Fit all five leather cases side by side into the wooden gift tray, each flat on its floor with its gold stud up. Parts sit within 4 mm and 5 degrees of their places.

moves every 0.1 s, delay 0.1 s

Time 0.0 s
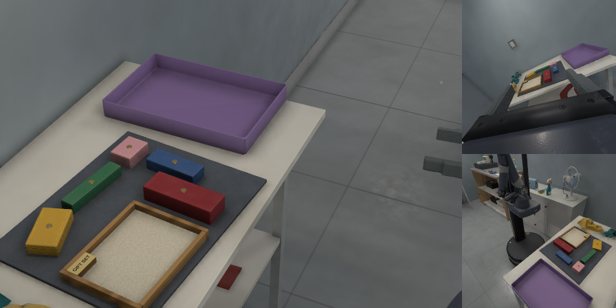C537 R579673482408508539540518590110e622586443

hold
B502497500
B506491500
B511482500
B516472500
B521464500
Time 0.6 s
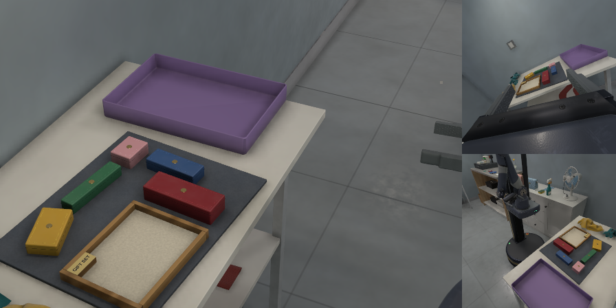C537 R579673488408508540540518590110e622586448

B526457500
B529452500
B532448500
B534445501
B535443501
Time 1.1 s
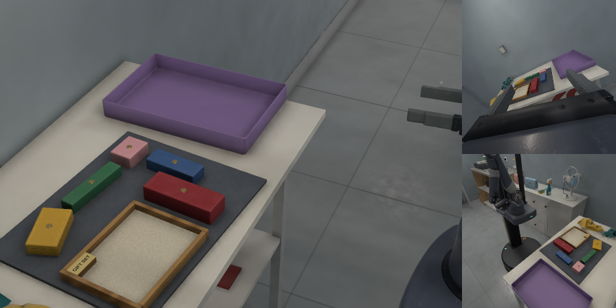C537 R579673518408508540540518590110e622586476

B533444500
B532447500
B530451500
B528455500
B524461500
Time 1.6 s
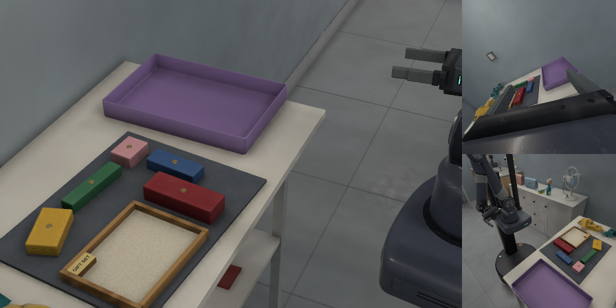C537 R579673553408508539540518590110e622586511

B518469500
B513477500
B508487500
hold
hold
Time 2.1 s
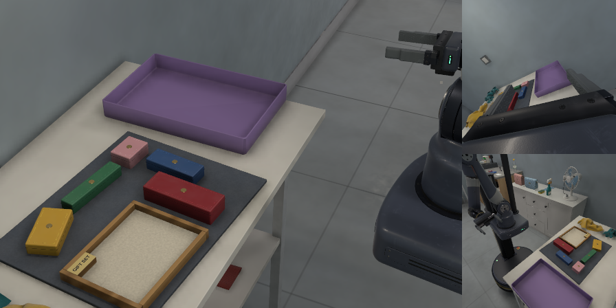C537 R579673568408508539540518590110e622586529

hold
hold
hold
R493500499
R485500496500499499497
R475501493500497499500
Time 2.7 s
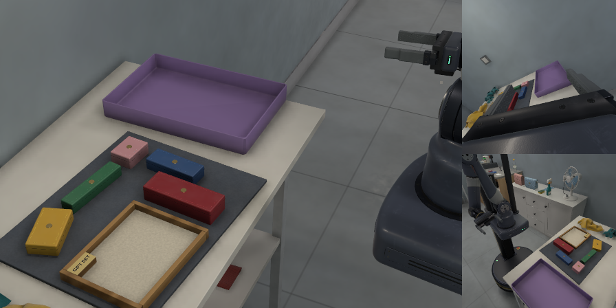C537 R578673568408508539540518590110e622586529

R467502491500496498493
R458503489499493496500
R451504486499489495491
R450505485500488494500
R449506485500487494490
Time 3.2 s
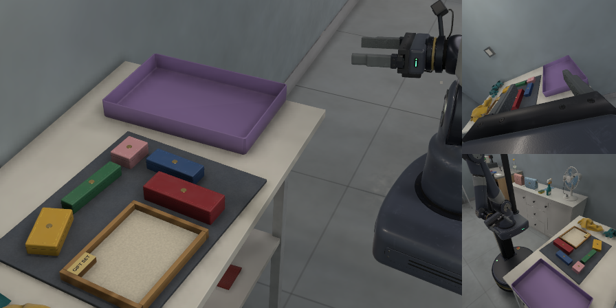C537 R558674562405513528530517594092e610584528

R450506485500487494500
R449507486500487494490
R450507486501487494500
R450507486501488494491
R450508487501488494500
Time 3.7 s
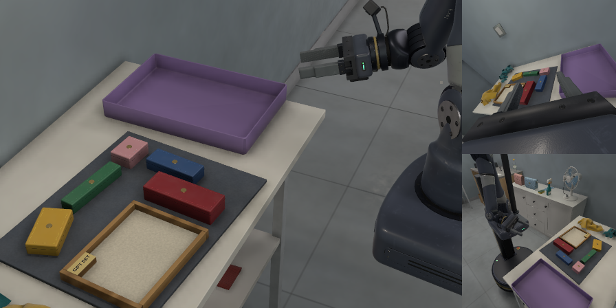C537 R527678553403525503506513599068e594584526

R450508487502488495493
R450509487502488495500
R450509487502488495494
R451510487502488494500
R451511487502488494500
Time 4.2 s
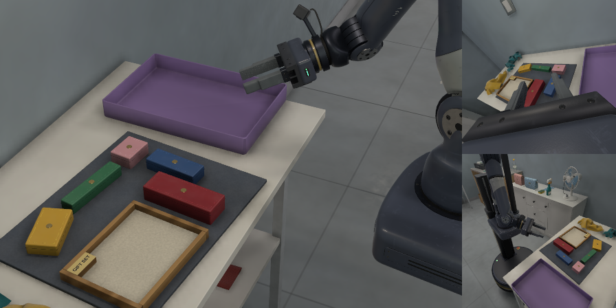C537 R502683546407534484487511599051e583587528

R452511487503487495500
R452512488503487495500
R452513488503487495500
R451514488504487495497
R453515488504487496500
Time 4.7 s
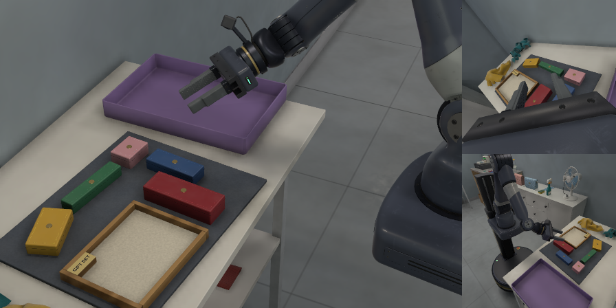C537 R472690537419545463462508592051e561597532

R454516488504486496500
R454519489505485495500
R455520489506485495500
R459521490506485495500
R462523491506484496500
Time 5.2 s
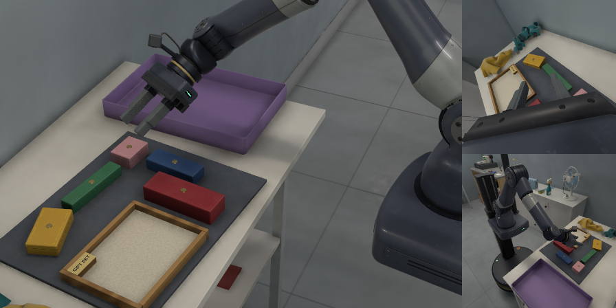C537 R449699531434555449441505581048e545610534

R468524492507484497500
R474525493507484497500
R481525496506485497500
R488524497505488498500
R494519498504493499500
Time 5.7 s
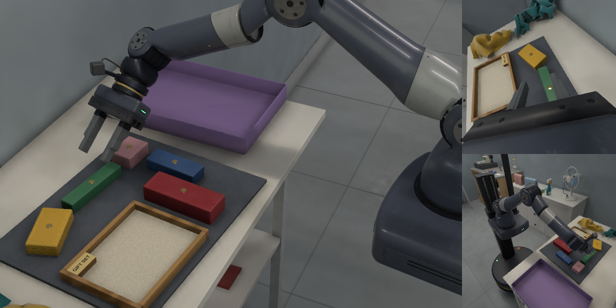C537 R432713526456566439420501560048e528633535

R498513499502497500500
R500507500
hold
hold
hold
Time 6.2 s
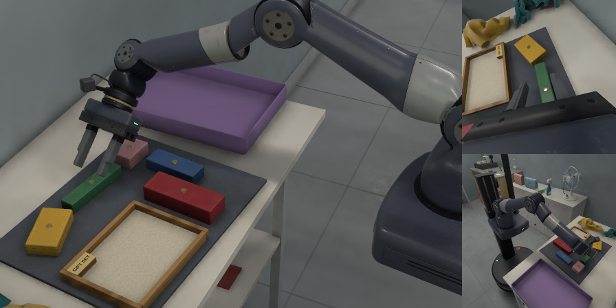C537 R430720526461568439416500554048e525641535

hold
R502498501
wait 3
R500506502
R499513504
R499516504
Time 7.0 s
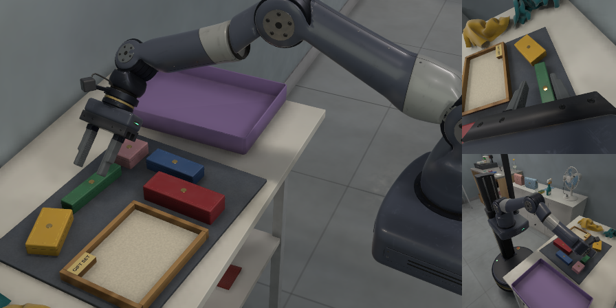C537 R430721526460568439416500554048e524642536

R499513503500499501500
R500511502
R501509501
R501505500
hold
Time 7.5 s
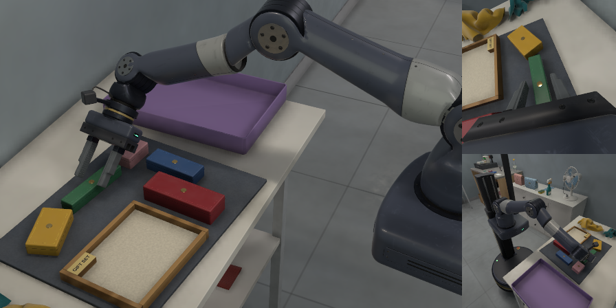C537 R429729527461568438415500553048e523649537

hold
R501499500500500500460
R501499500500500500460
R501499500500500500460
R501499500500500500464
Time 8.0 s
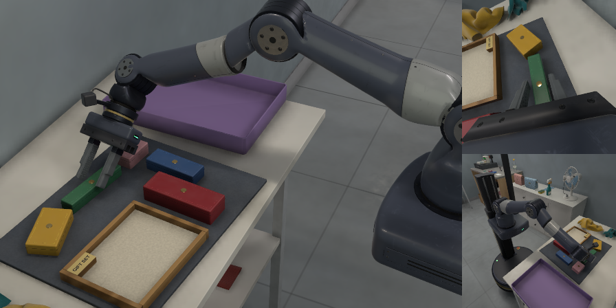C537 R429729527461568438416500553036e523649537

hold
hold
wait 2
R502488500
R502477499
R505467494
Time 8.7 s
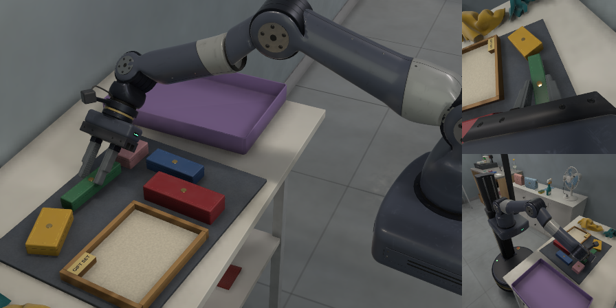C537 R429726527461568438416499554029e523647537

R509464485500499500500
R516471471500498500500
R522483459
R526494454500498500500
R526501454500497500500
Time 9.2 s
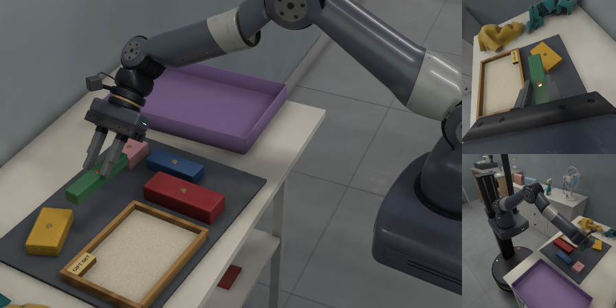C537 R437712513461568438415499552029e528629530

R523509457
R519515464499498499500
R514517476
R508514489500499500500
R504508496
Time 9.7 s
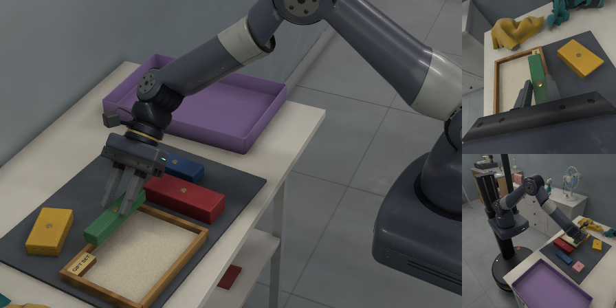C537 R447720494464568436413500549029e530623520

R502502499
hold
hold
R501503501
R501506501
R501508501
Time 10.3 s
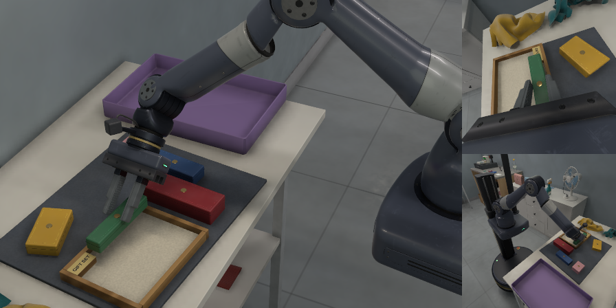C537 R447722494465568436413500549029e529623520

R501508501
R501508501
R500506501
R500504501
R501502500
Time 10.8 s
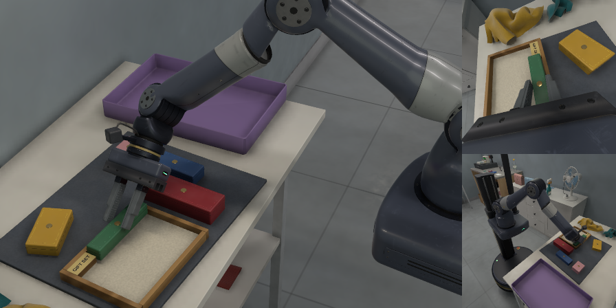C537 R446727494465568436413500549029e527627521

hold
R501499500
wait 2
R502499500500500501510
R502499500500500501508
R501499501500500500500
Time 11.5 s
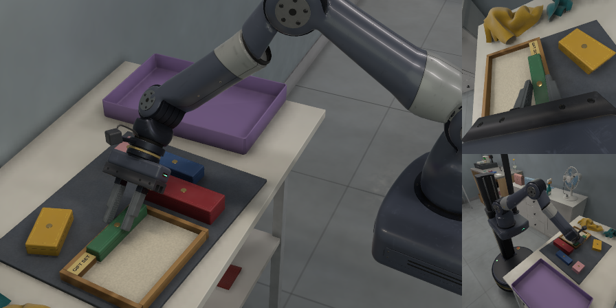C537 R446727494464568436413500549033e527627521

hold
hold
hold
R501490500500501501500
R499482500499503502503
R495482500499509503500
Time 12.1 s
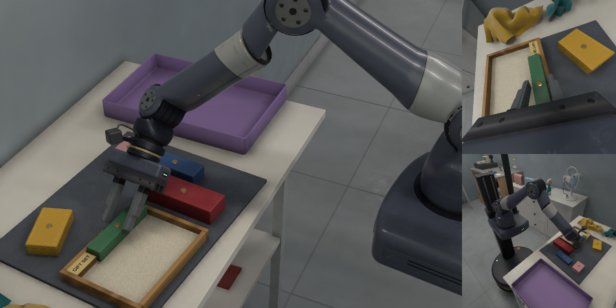C537 R446725494463568437413499550037e528625520

R491488500498514504514
R488490501498517505500
R485492502499518505522
R483492502500518505500
R481494501500518504529
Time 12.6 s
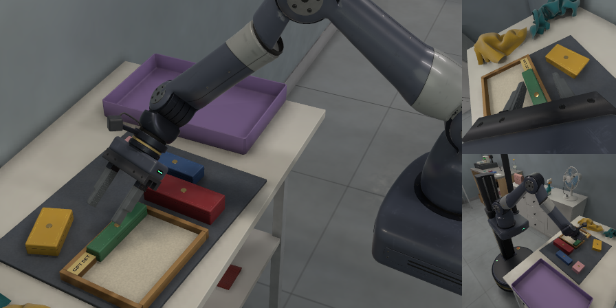C537 R440719495444563446428495570062e531620517

R479494502500519504500
R478495502501519503526
R478496502501519502500
R478498502501519502512
R478499502500519501500
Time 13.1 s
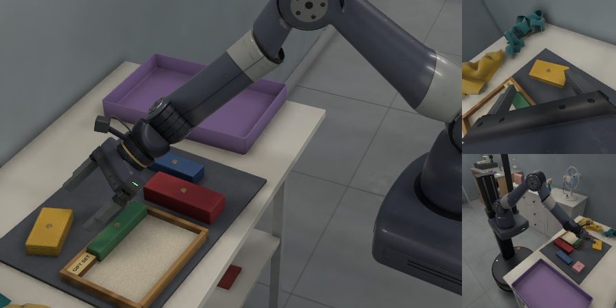C537 R428717495425559470458492590106e530620510

R480500502499518499500
R486500502499514499500
R491500502499509499500
R494501501499507499500
R494500501500507499500
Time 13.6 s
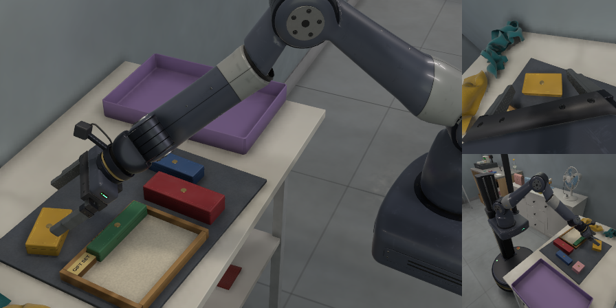C537 R419718496421560492486493599110e527624503

R494499502500507499500
R494501502498509498500
R492504501496512496500
R493506501496512494500
R497506501496510495500
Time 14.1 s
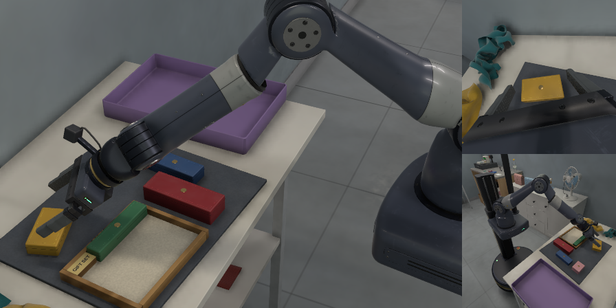C537 R415720497423563503501497600110e525627500

R500504501498506497500
hold
hold
R501500500
R502505499499500500500
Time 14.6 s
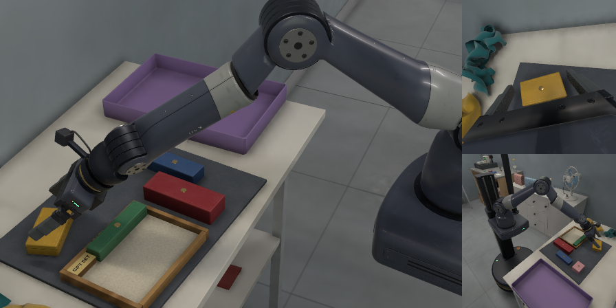C537 R414722497427568508511500599110e524630498

R503510498
R503511499
R502511499
R501509500
R501507500
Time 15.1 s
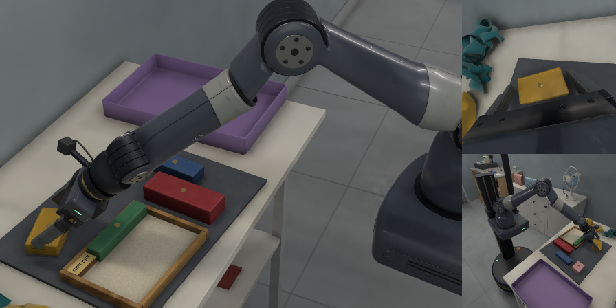C537 R415727496427568508511500599110e523633498

R502504501
hold
hold
R501499500500500500460
R501499500500500500460
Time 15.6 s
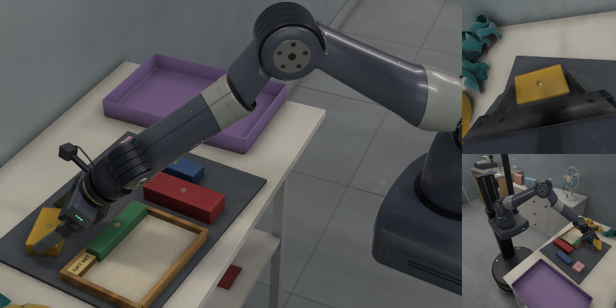C537 R415730496427568507511500599110e522634498

R501499500500500500460
R501498500500500500490
R501498500500500500490
R501498500500500500490
hold
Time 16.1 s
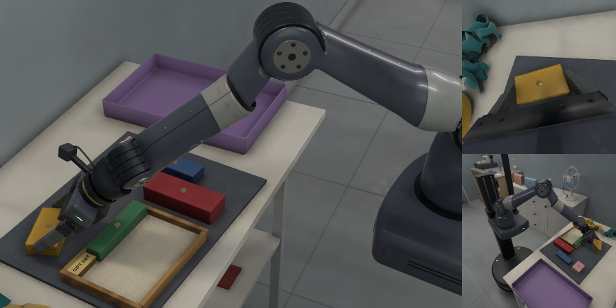C537 R415730496427568508511500599101e522634498

hold
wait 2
R502489500500501501500
R505479500500502501500
R514475497500505500500
R522479495500508499500
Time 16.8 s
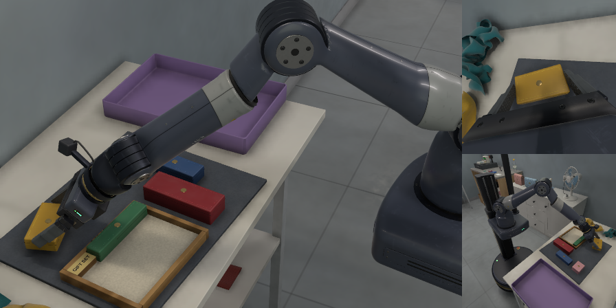C537 R416724496427568509513501599100e525628497

R531482491500509500500
R539486489500510500500
R547489487500511500500
R550492486500512500500
R551497485500513500500
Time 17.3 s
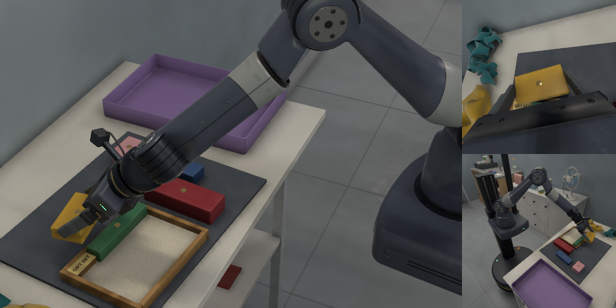C537 R433716491429568521529501596100e534617491

R547502487500513499500
R534506492500511499500
R520509496500508499500
R509507499500505500500
hold
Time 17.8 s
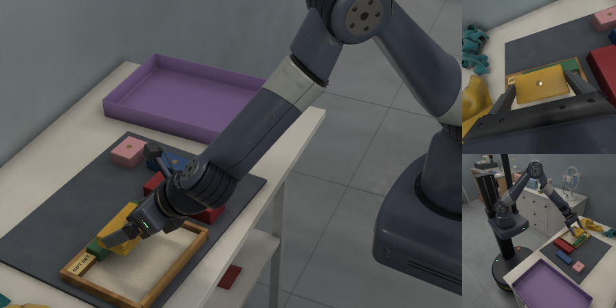C537 R453718485435568535548501588100e541611483

hold
hold
hold
R501503501
R501507501
R501509501
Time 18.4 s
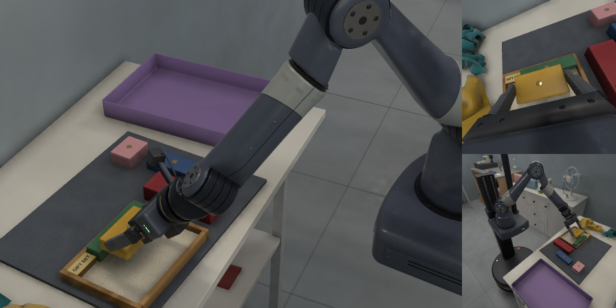C537 R454720485436568536550501587100e540612482

R501510500
R501510500
R501510500
R500509501
R499507501500499500500
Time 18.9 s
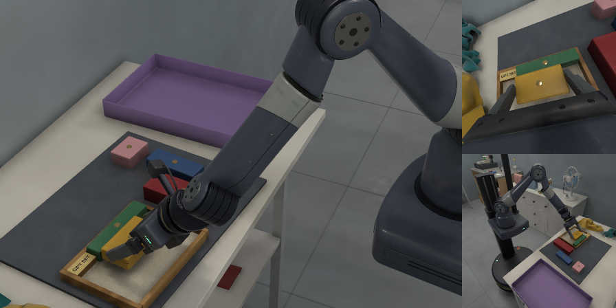C537 R454726485436568536550501587100e537615481

R500505501
R501502501500500500500
R501500501
hold
hold
R501499500500500500510
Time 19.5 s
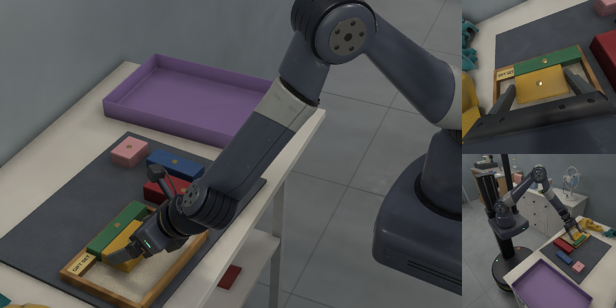C537 R453728485436568536549501587100e536617481

R501499500500500500509
hold
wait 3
R501489502
R500480506
R499479521
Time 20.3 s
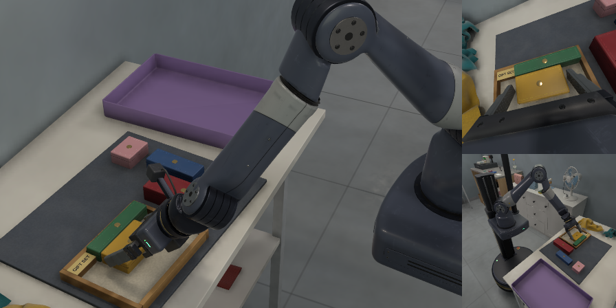C537 R453725485436568536549501587109e538614482

R498484538500500500490
R497489549
R496492552500500500482
R496495551
R496496553500500500495
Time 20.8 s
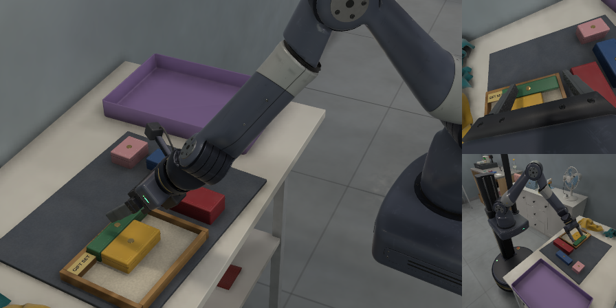C537 R451718505436568536549501587091e539610494

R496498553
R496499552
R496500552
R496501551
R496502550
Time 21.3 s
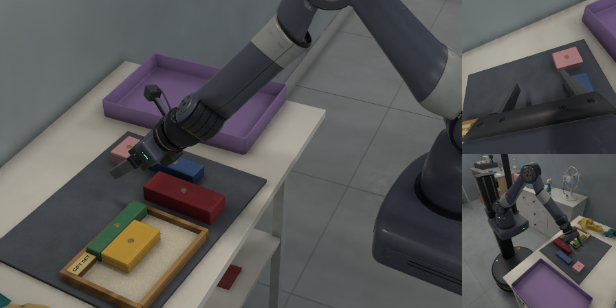C537 R448718534436568536549500587086e538610510

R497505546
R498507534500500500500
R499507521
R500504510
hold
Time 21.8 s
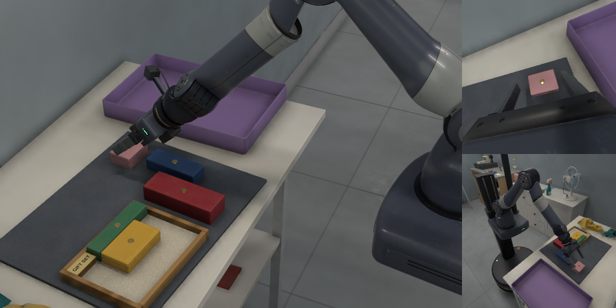C537 R446722556436568536549500587086e536615523

hold
hold
R495497494
R489495487500499500500
R483493481
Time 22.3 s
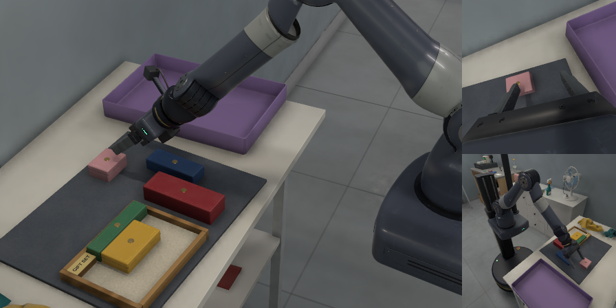C537 R445721555436568536549500587086e535616522

R479493478500499501500
R484500482501499501500
R490506489
R496505495500499500500
hold
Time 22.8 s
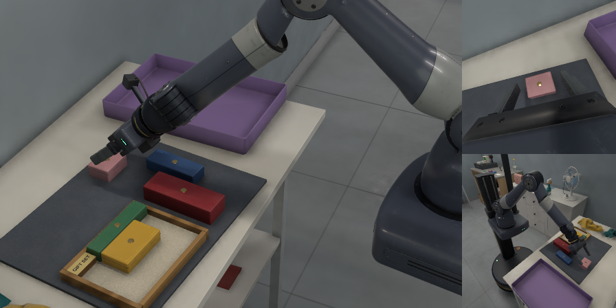C537 R436722545435568535547500588086e531619517

hold
hold
hold
R501504500
R500509500500500501500
R500510500
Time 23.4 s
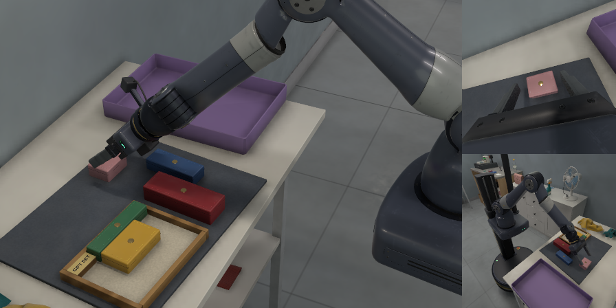C537 R436723545435568535547500588086e530621517

R501509500
R502508500
R502507500
R501504500
hold
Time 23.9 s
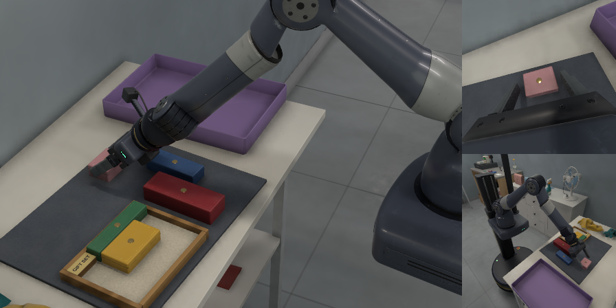C537 R436728545435567534547500588086e528624517

hold
R502499501500500500460
R502499501500500500460
R501499500500500500460
R501499500500500500460
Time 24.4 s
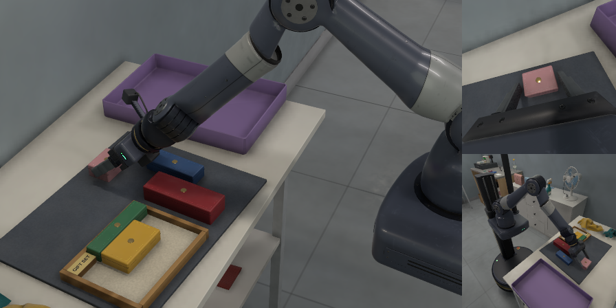C537 R436728545435567535547500588073e528624517

R501499500500500500490
R502499500500500500490
R502499500500500500490
hold
hold
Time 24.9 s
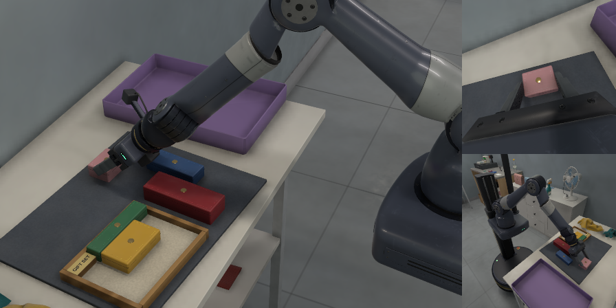C537 R436728545435567535547500588065e528624517

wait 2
R501490499500499500500
R501481497500497501500
R502480490499492500500
R502484482499486500500
R502488476499483499500
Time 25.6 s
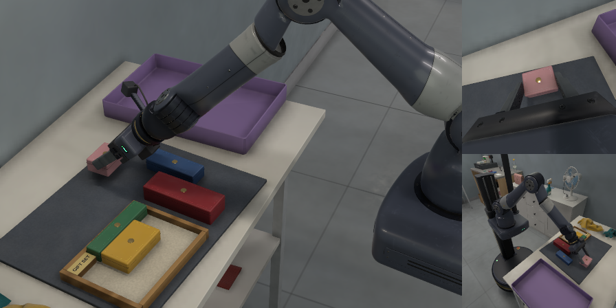C537 R436723543433568530541500591065e531619517

R503490473500483499500
R502490469500482500500
R503492467499482499500
R505494466499482499500
R505494464499482499500
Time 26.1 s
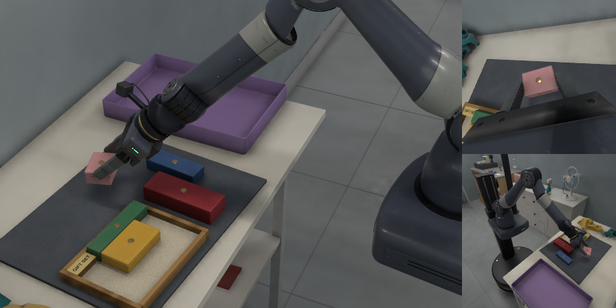C537 R437717526428569505507500600065e536613515

R504494463499482499500
R505495463499482499500
R505496464500483500500
R505496464500483500500
R505497463499482500500
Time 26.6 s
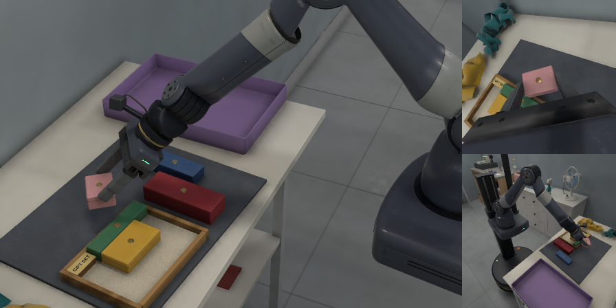C537 R439715507431570483477501597065e537612512

R505497465499482501500
R505498466499482501500
R506498466500482501500
R506499468500482501500
R505500470499483501500
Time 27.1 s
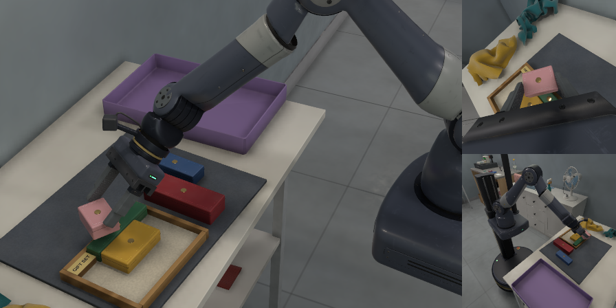C537 R441715487440569460445500584065e536613508

R505500471499482501500
R506501474500482501500
R506502479499483501500
R505503483499485501500
R504503488499488501500
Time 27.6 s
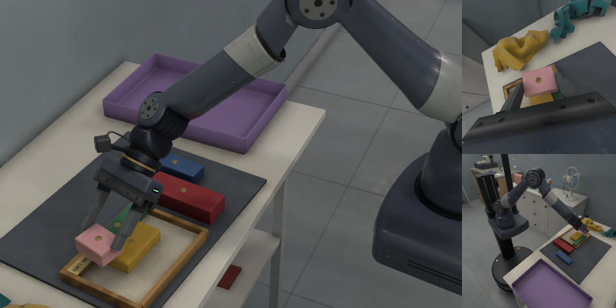C537 R444716472455568442421500561065e532617506

R503504492500491501500
R502502497500495501500
R501500499
hold
hold
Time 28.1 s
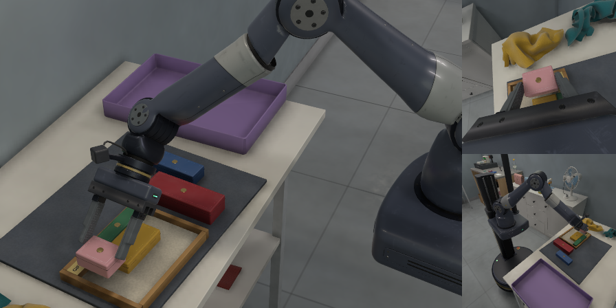C537 R444718468463568436413499549065e529621506

R502502500
R502506500
R502508500
R501509501
R501510501
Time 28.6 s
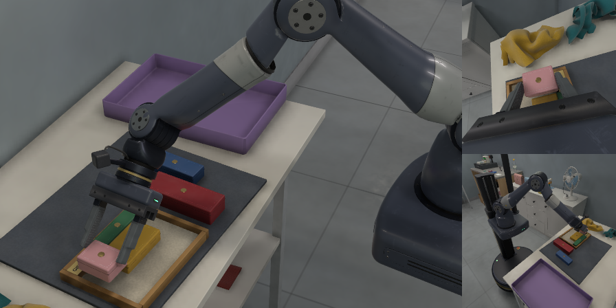C537 R445720468463568436413499550065e528622506

R501510500
R501509500
R500507501
R500505501
R500503501
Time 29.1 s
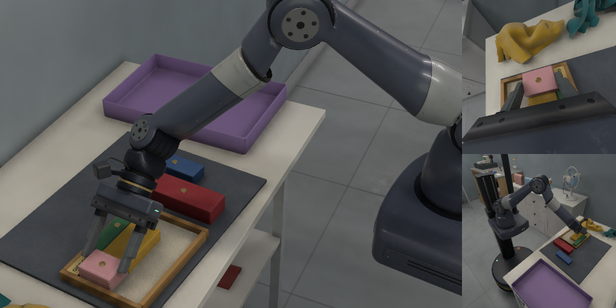C537 R444726468463568437413499550065e526626506

hold
hold
hold
R501499500500500500510
R501499500500500500509
hold
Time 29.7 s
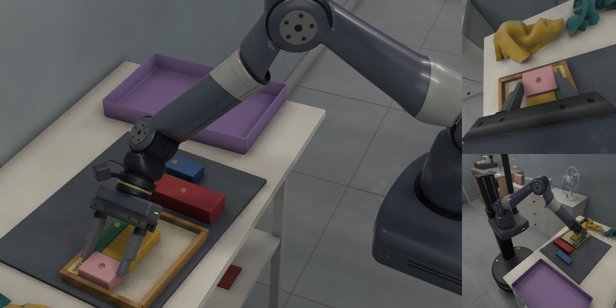C537 R444727469463568437413499550068e526627506

hold
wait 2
R502489501
R503481503501502499500
R505482510502508498500
R506489515502514496496
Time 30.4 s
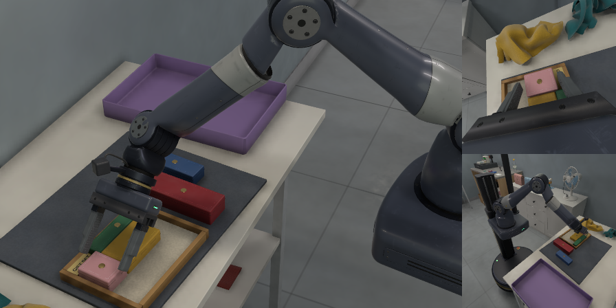C537 R444723469463568437414499551074e528624506

R508492520503517495500
R509495523503518495494
R510496526503518495500
R512496528502518496496
R513496529502518497500
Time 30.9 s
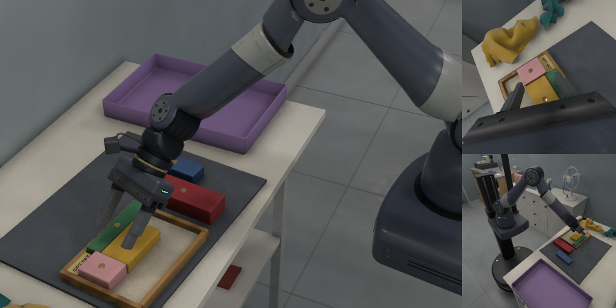C537 R449719482451575456436503577062e536612507

R513497531502518496495
R513497532502518497500
R515498534502518498497
R515499534502518498500
R515499534502518498500
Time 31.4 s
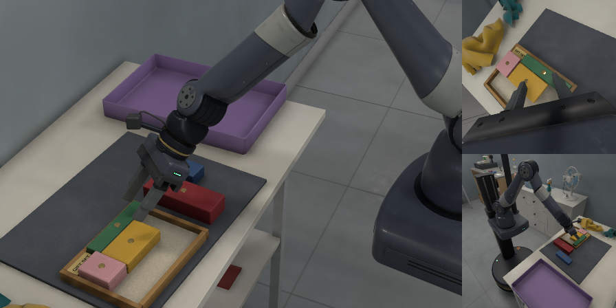C537 R456718500443579477466503594054e543605510

R516499534501519499500
R516499535501519500500
R516500535502519500500
R515501535502518500497
R515502534502518501500
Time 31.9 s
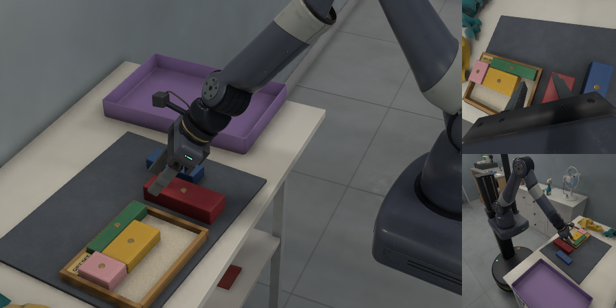C537 R462718517440580497498502600054e547602512

R515502533501519502500
R515502531502519503500
R514503530502518503500
R513504526502518504500
R511504522502516504500
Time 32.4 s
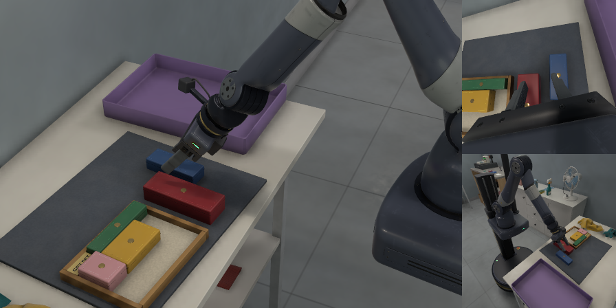C537 R470719534439577520532500595051e549601515

R508505517502513504500
R505505512502510503500
R503503505501505502500
hold
hold
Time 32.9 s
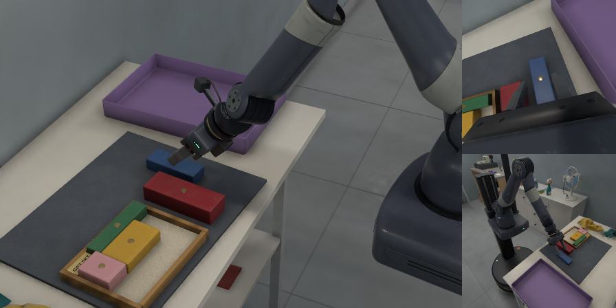C537 R473721542440572535551501586051e546603515

R501500500
hold
R501500501
R501505501
R500511501500501499500
R500512501
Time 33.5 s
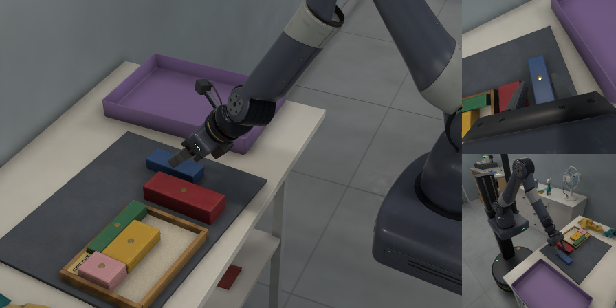C537 R473723542441572535551501586051e545604516

R500510500
R501509500
R501508500
hold
R501501501
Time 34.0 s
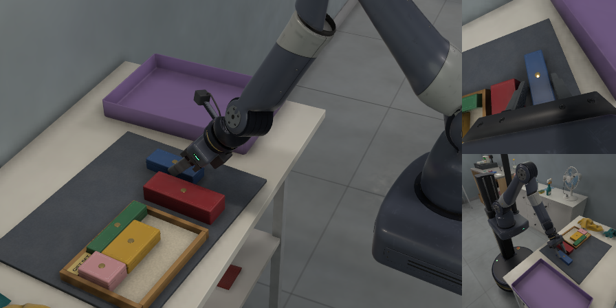C537 R473729542441573535552500585051e541608516

hold
R501499500500500500460
R501499500500500500460
R501499500500500500460
R501499500500500500490
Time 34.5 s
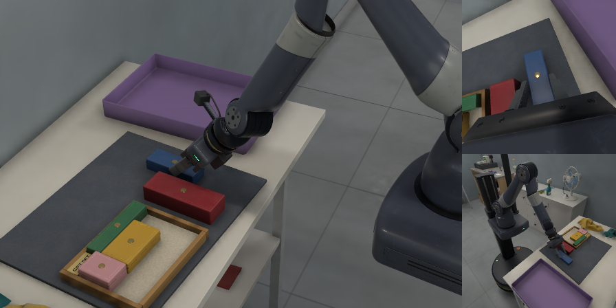C537 R473729542441573535552500585043e541608516

R501499500500500500490
R501499500500500500490
hold
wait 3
R501490501
R501479500
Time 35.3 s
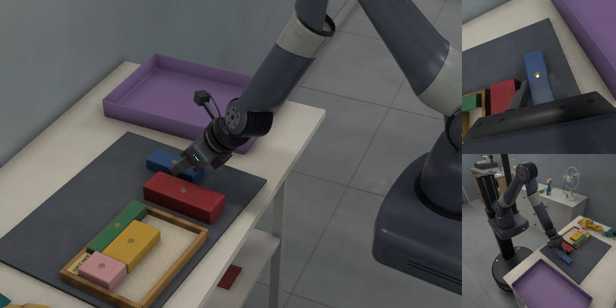C537 R473728542442573536552500585042e541608516

R501469495
R501466488
R501471474500499501500
R500480460
R500488451500499500500
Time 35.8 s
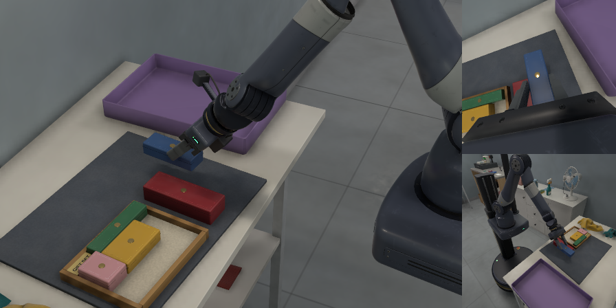C537 R473713534441572535551501586042e551599511

R500493449
R500498451
R500502451
R501507454500499500500
R501511461
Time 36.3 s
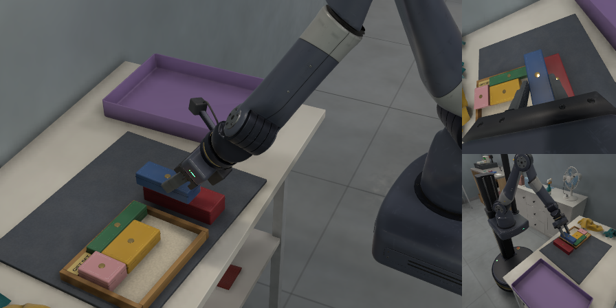C537 R473712506441573535551500586042e553597496

R500514473
R500513486
R501508495
R501502499
hold
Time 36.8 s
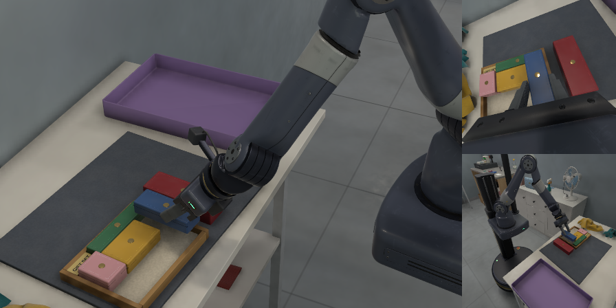C537 R473718495441573534550500586042e549602488

hold
R501503501500499499500
R501507500
R501509500
R501510500
R501511501
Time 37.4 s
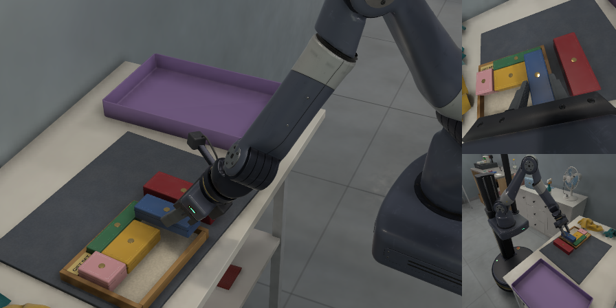C537 R473721495441573534549500587042e547603488

R501511501
R501509500
R501507500
R501504500
R501502501
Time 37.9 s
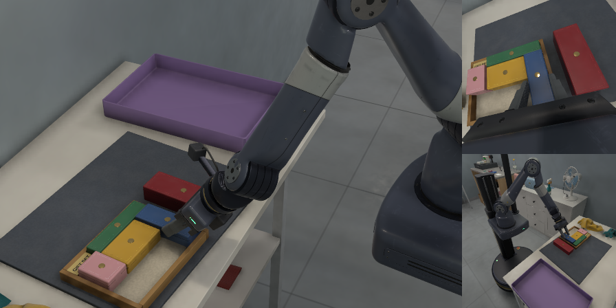C537 R473727495441573534550500587042e543607487

R501501501
hold
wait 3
R501500501
hold
hold
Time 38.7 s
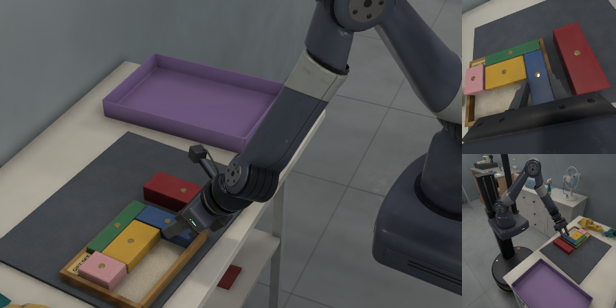C537 R473727495441573534549500587042e543608487

R501501500500500500510
R501501500500500500508
hold
hold
hold
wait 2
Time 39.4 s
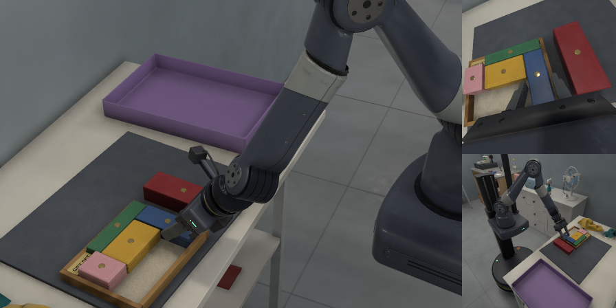C537 R473728495441573534549500587050e543608486

R501491501
R501483503
R502479511
R503479520499500500514
R504483531
R504490539500500500521
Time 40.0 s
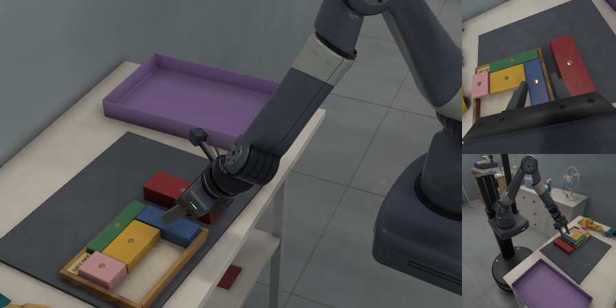C537 R473720500441573533549500587054e548602491

R504498539
R504503534
R504508523
R503510514
R501506506
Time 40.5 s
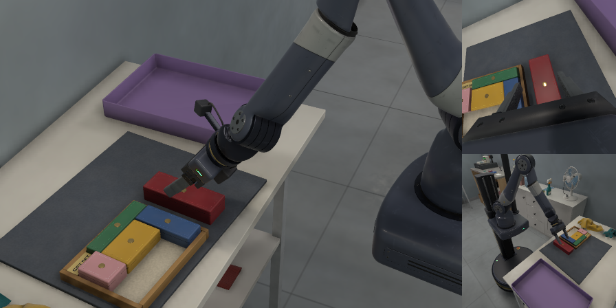C537 R475719518441573533549500587075e548600501

hold
hold
hold
hold
R501505500
R501510500500500501500
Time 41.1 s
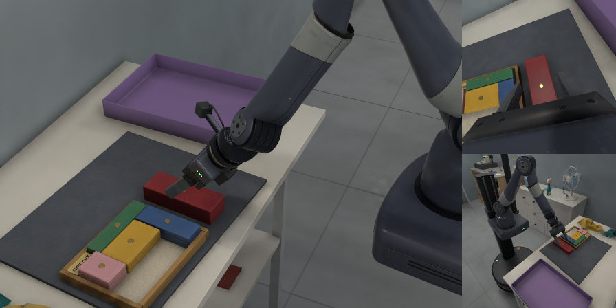C537 R475721520441573533549500587075e547601502

R501511500
R501509500
R501505501
hold
hold
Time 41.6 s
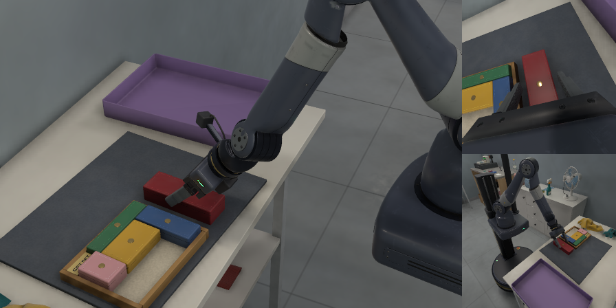C537 R475726519440573533549500587075e543605502

R501500500500500500460
R501500500500500500460
R501499500500500500460
hold
hold
hold
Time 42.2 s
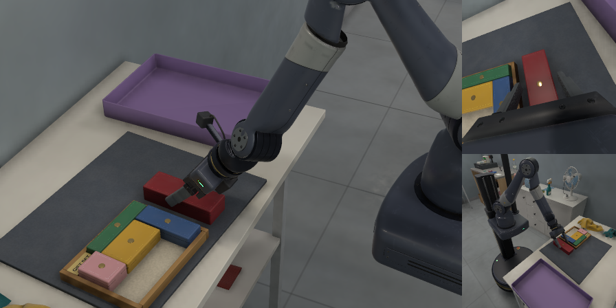C537 R475726519440573534549500587073e543605502

R501499501500500500460
R501499501500500500460
R501500501500501500490
R501500500500501500490
R501499500500500500490
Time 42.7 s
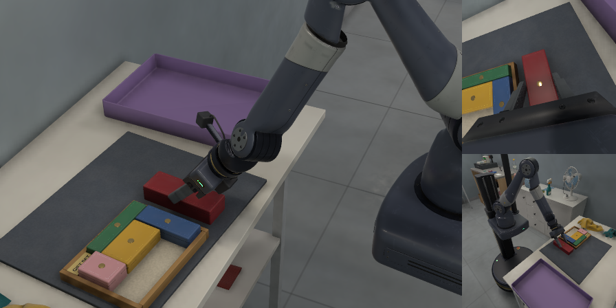C537 R475726519440573534550500587056e543605502

hold
hold
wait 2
R501489501
R500478500500499500500
R499473495499494500500
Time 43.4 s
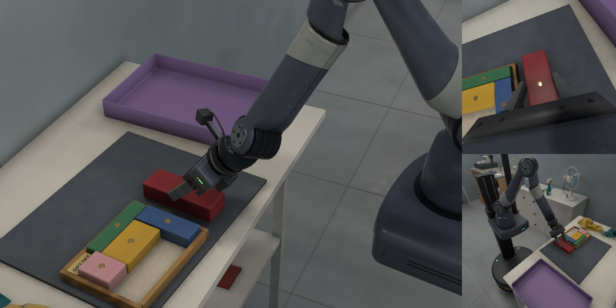C537 R475723519440573534549500587056e544604502

R498473490499489500500
R497479487499485499500
R496486484498483497500
R495490481498482497500
R494491479499481498500
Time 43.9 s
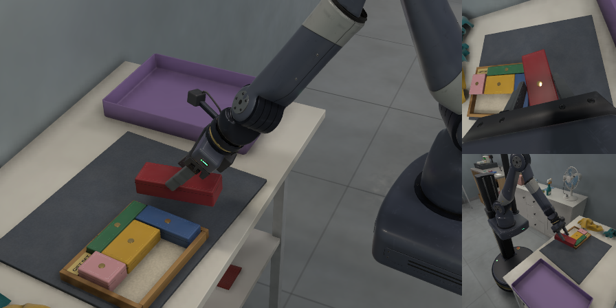C537 R473712512437576517526501596056e554596504

R494492478500481499500
R494493478500482499500
R494494477499482499500
R494495477499481499500
R495496476500481500500
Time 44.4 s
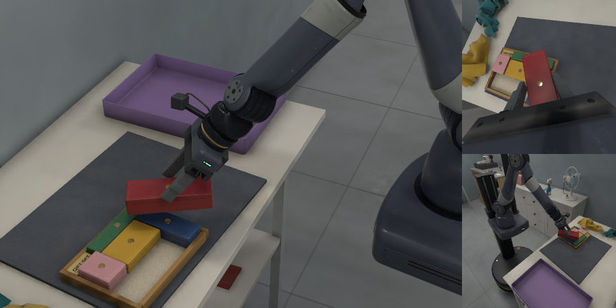C537 R469709498437577491487501599056e556595505

R495497477500482500500
R494497477500482500500
R495498477499481501500
R496499477499481501500
R496500479499482501500
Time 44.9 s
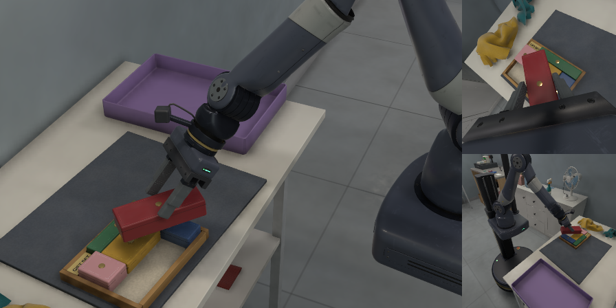C537 R466709487443577472457501590056e554597504

R496501480500482501500
R497503481500481502500
R497503482499481502500
R498504484498482502500
R499505487498482502500
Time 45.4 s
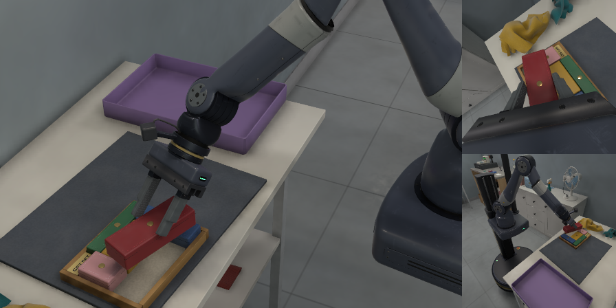C537 R463710476454576454428499570056e547601504

R500506490498483502500
R501506493499487501500
R501506496499491501500
R501504498
R501501500499499500500
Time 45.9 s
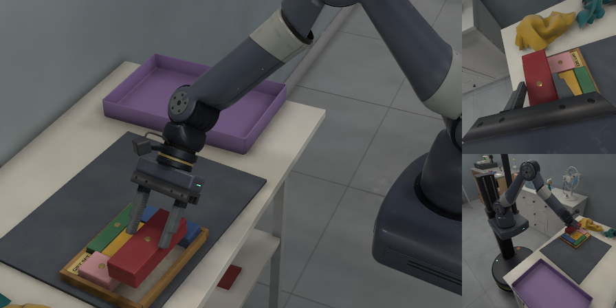C537 R463715471466574442413499550056e541607505

hold
R502498501500500500500
R502499500
R501502500
R501505500
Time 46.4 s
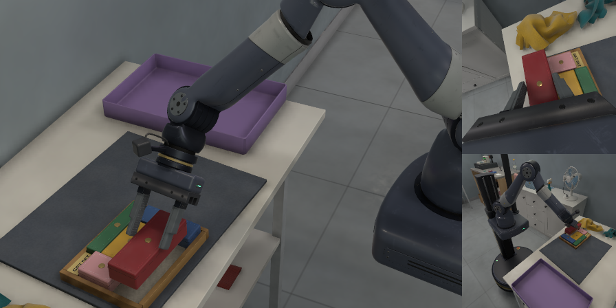C537 R463715471466574442413499550056e540608505

R501506500
R502507500
R502508501
R501509501
R501508501
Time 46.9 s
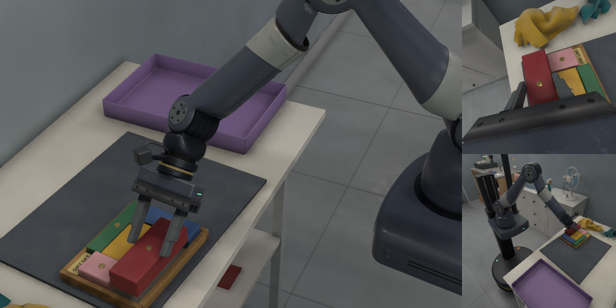C537 R463720471466574442413499550056e537611505

R501507500
R501507500
R501507501
R501504501
R502502501
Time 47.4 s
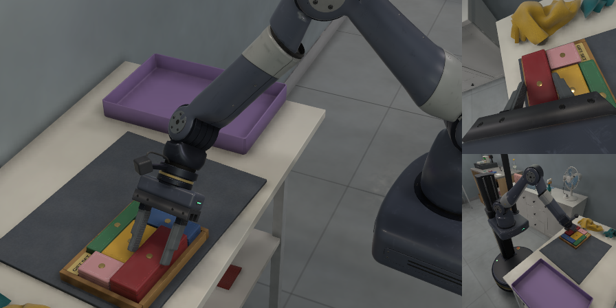C537 R463724471466574442413499550056e535613506

hold
R501500500
R501499500500499500500
hold
hold
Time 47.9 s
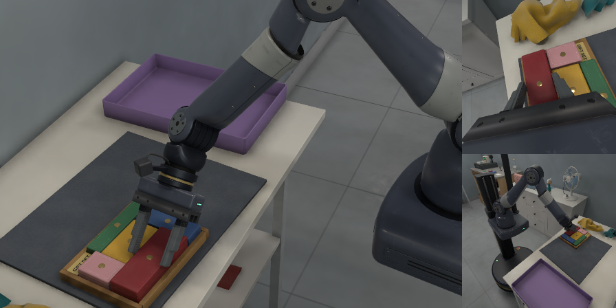C537 R463725471467574441413499549056e535614506

R501499501500500500510
R501499501500500500508
hold
hold
R501498500500500500507
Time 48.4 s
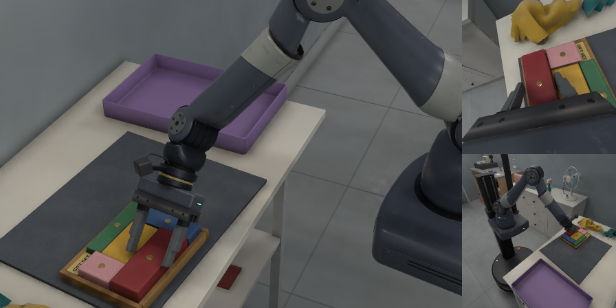C537 R463725471467574441413499549064e535614506

R502489501
R503477502500500500535
R507466509
R511460517500500500530
R514462523
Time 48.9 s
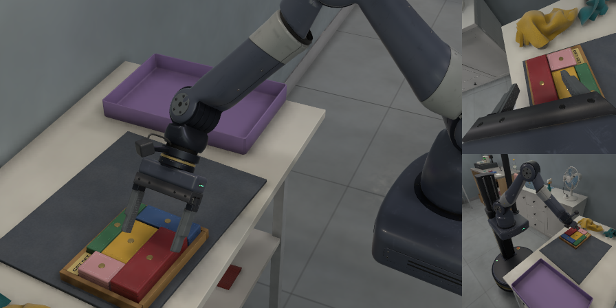C537 R465714474467574441413499549093e540608506

R515470524
R513479520
R509486514
R505493507
R502498502
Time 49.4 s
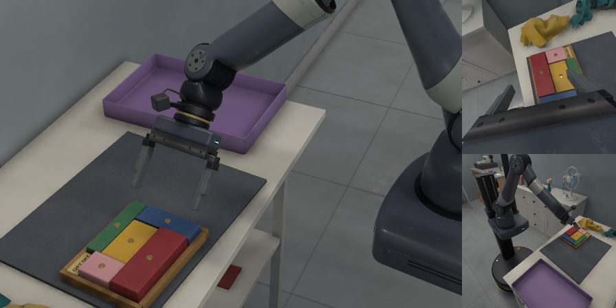C537 R471701484466574442413499549110e551599511

hold
hold
hold
hold
hold
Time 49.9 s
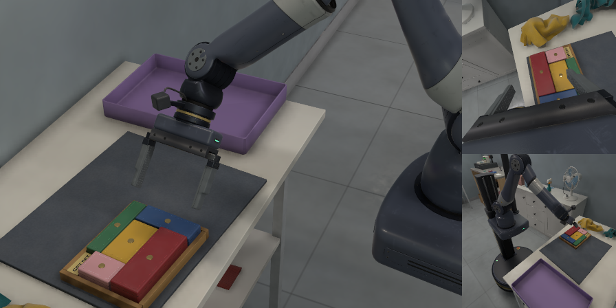C537 R471701484467574442413499549110e551598511

hold
hold
hold
hold
hold
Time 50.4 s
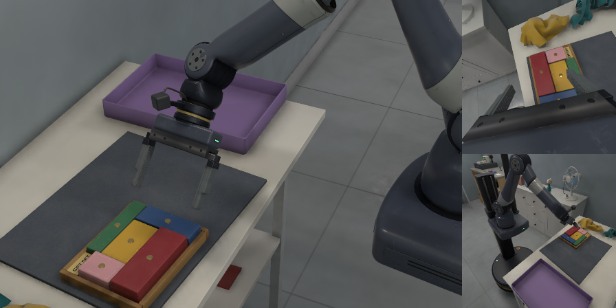C537 R471701484467574442413499549110e551598511

done
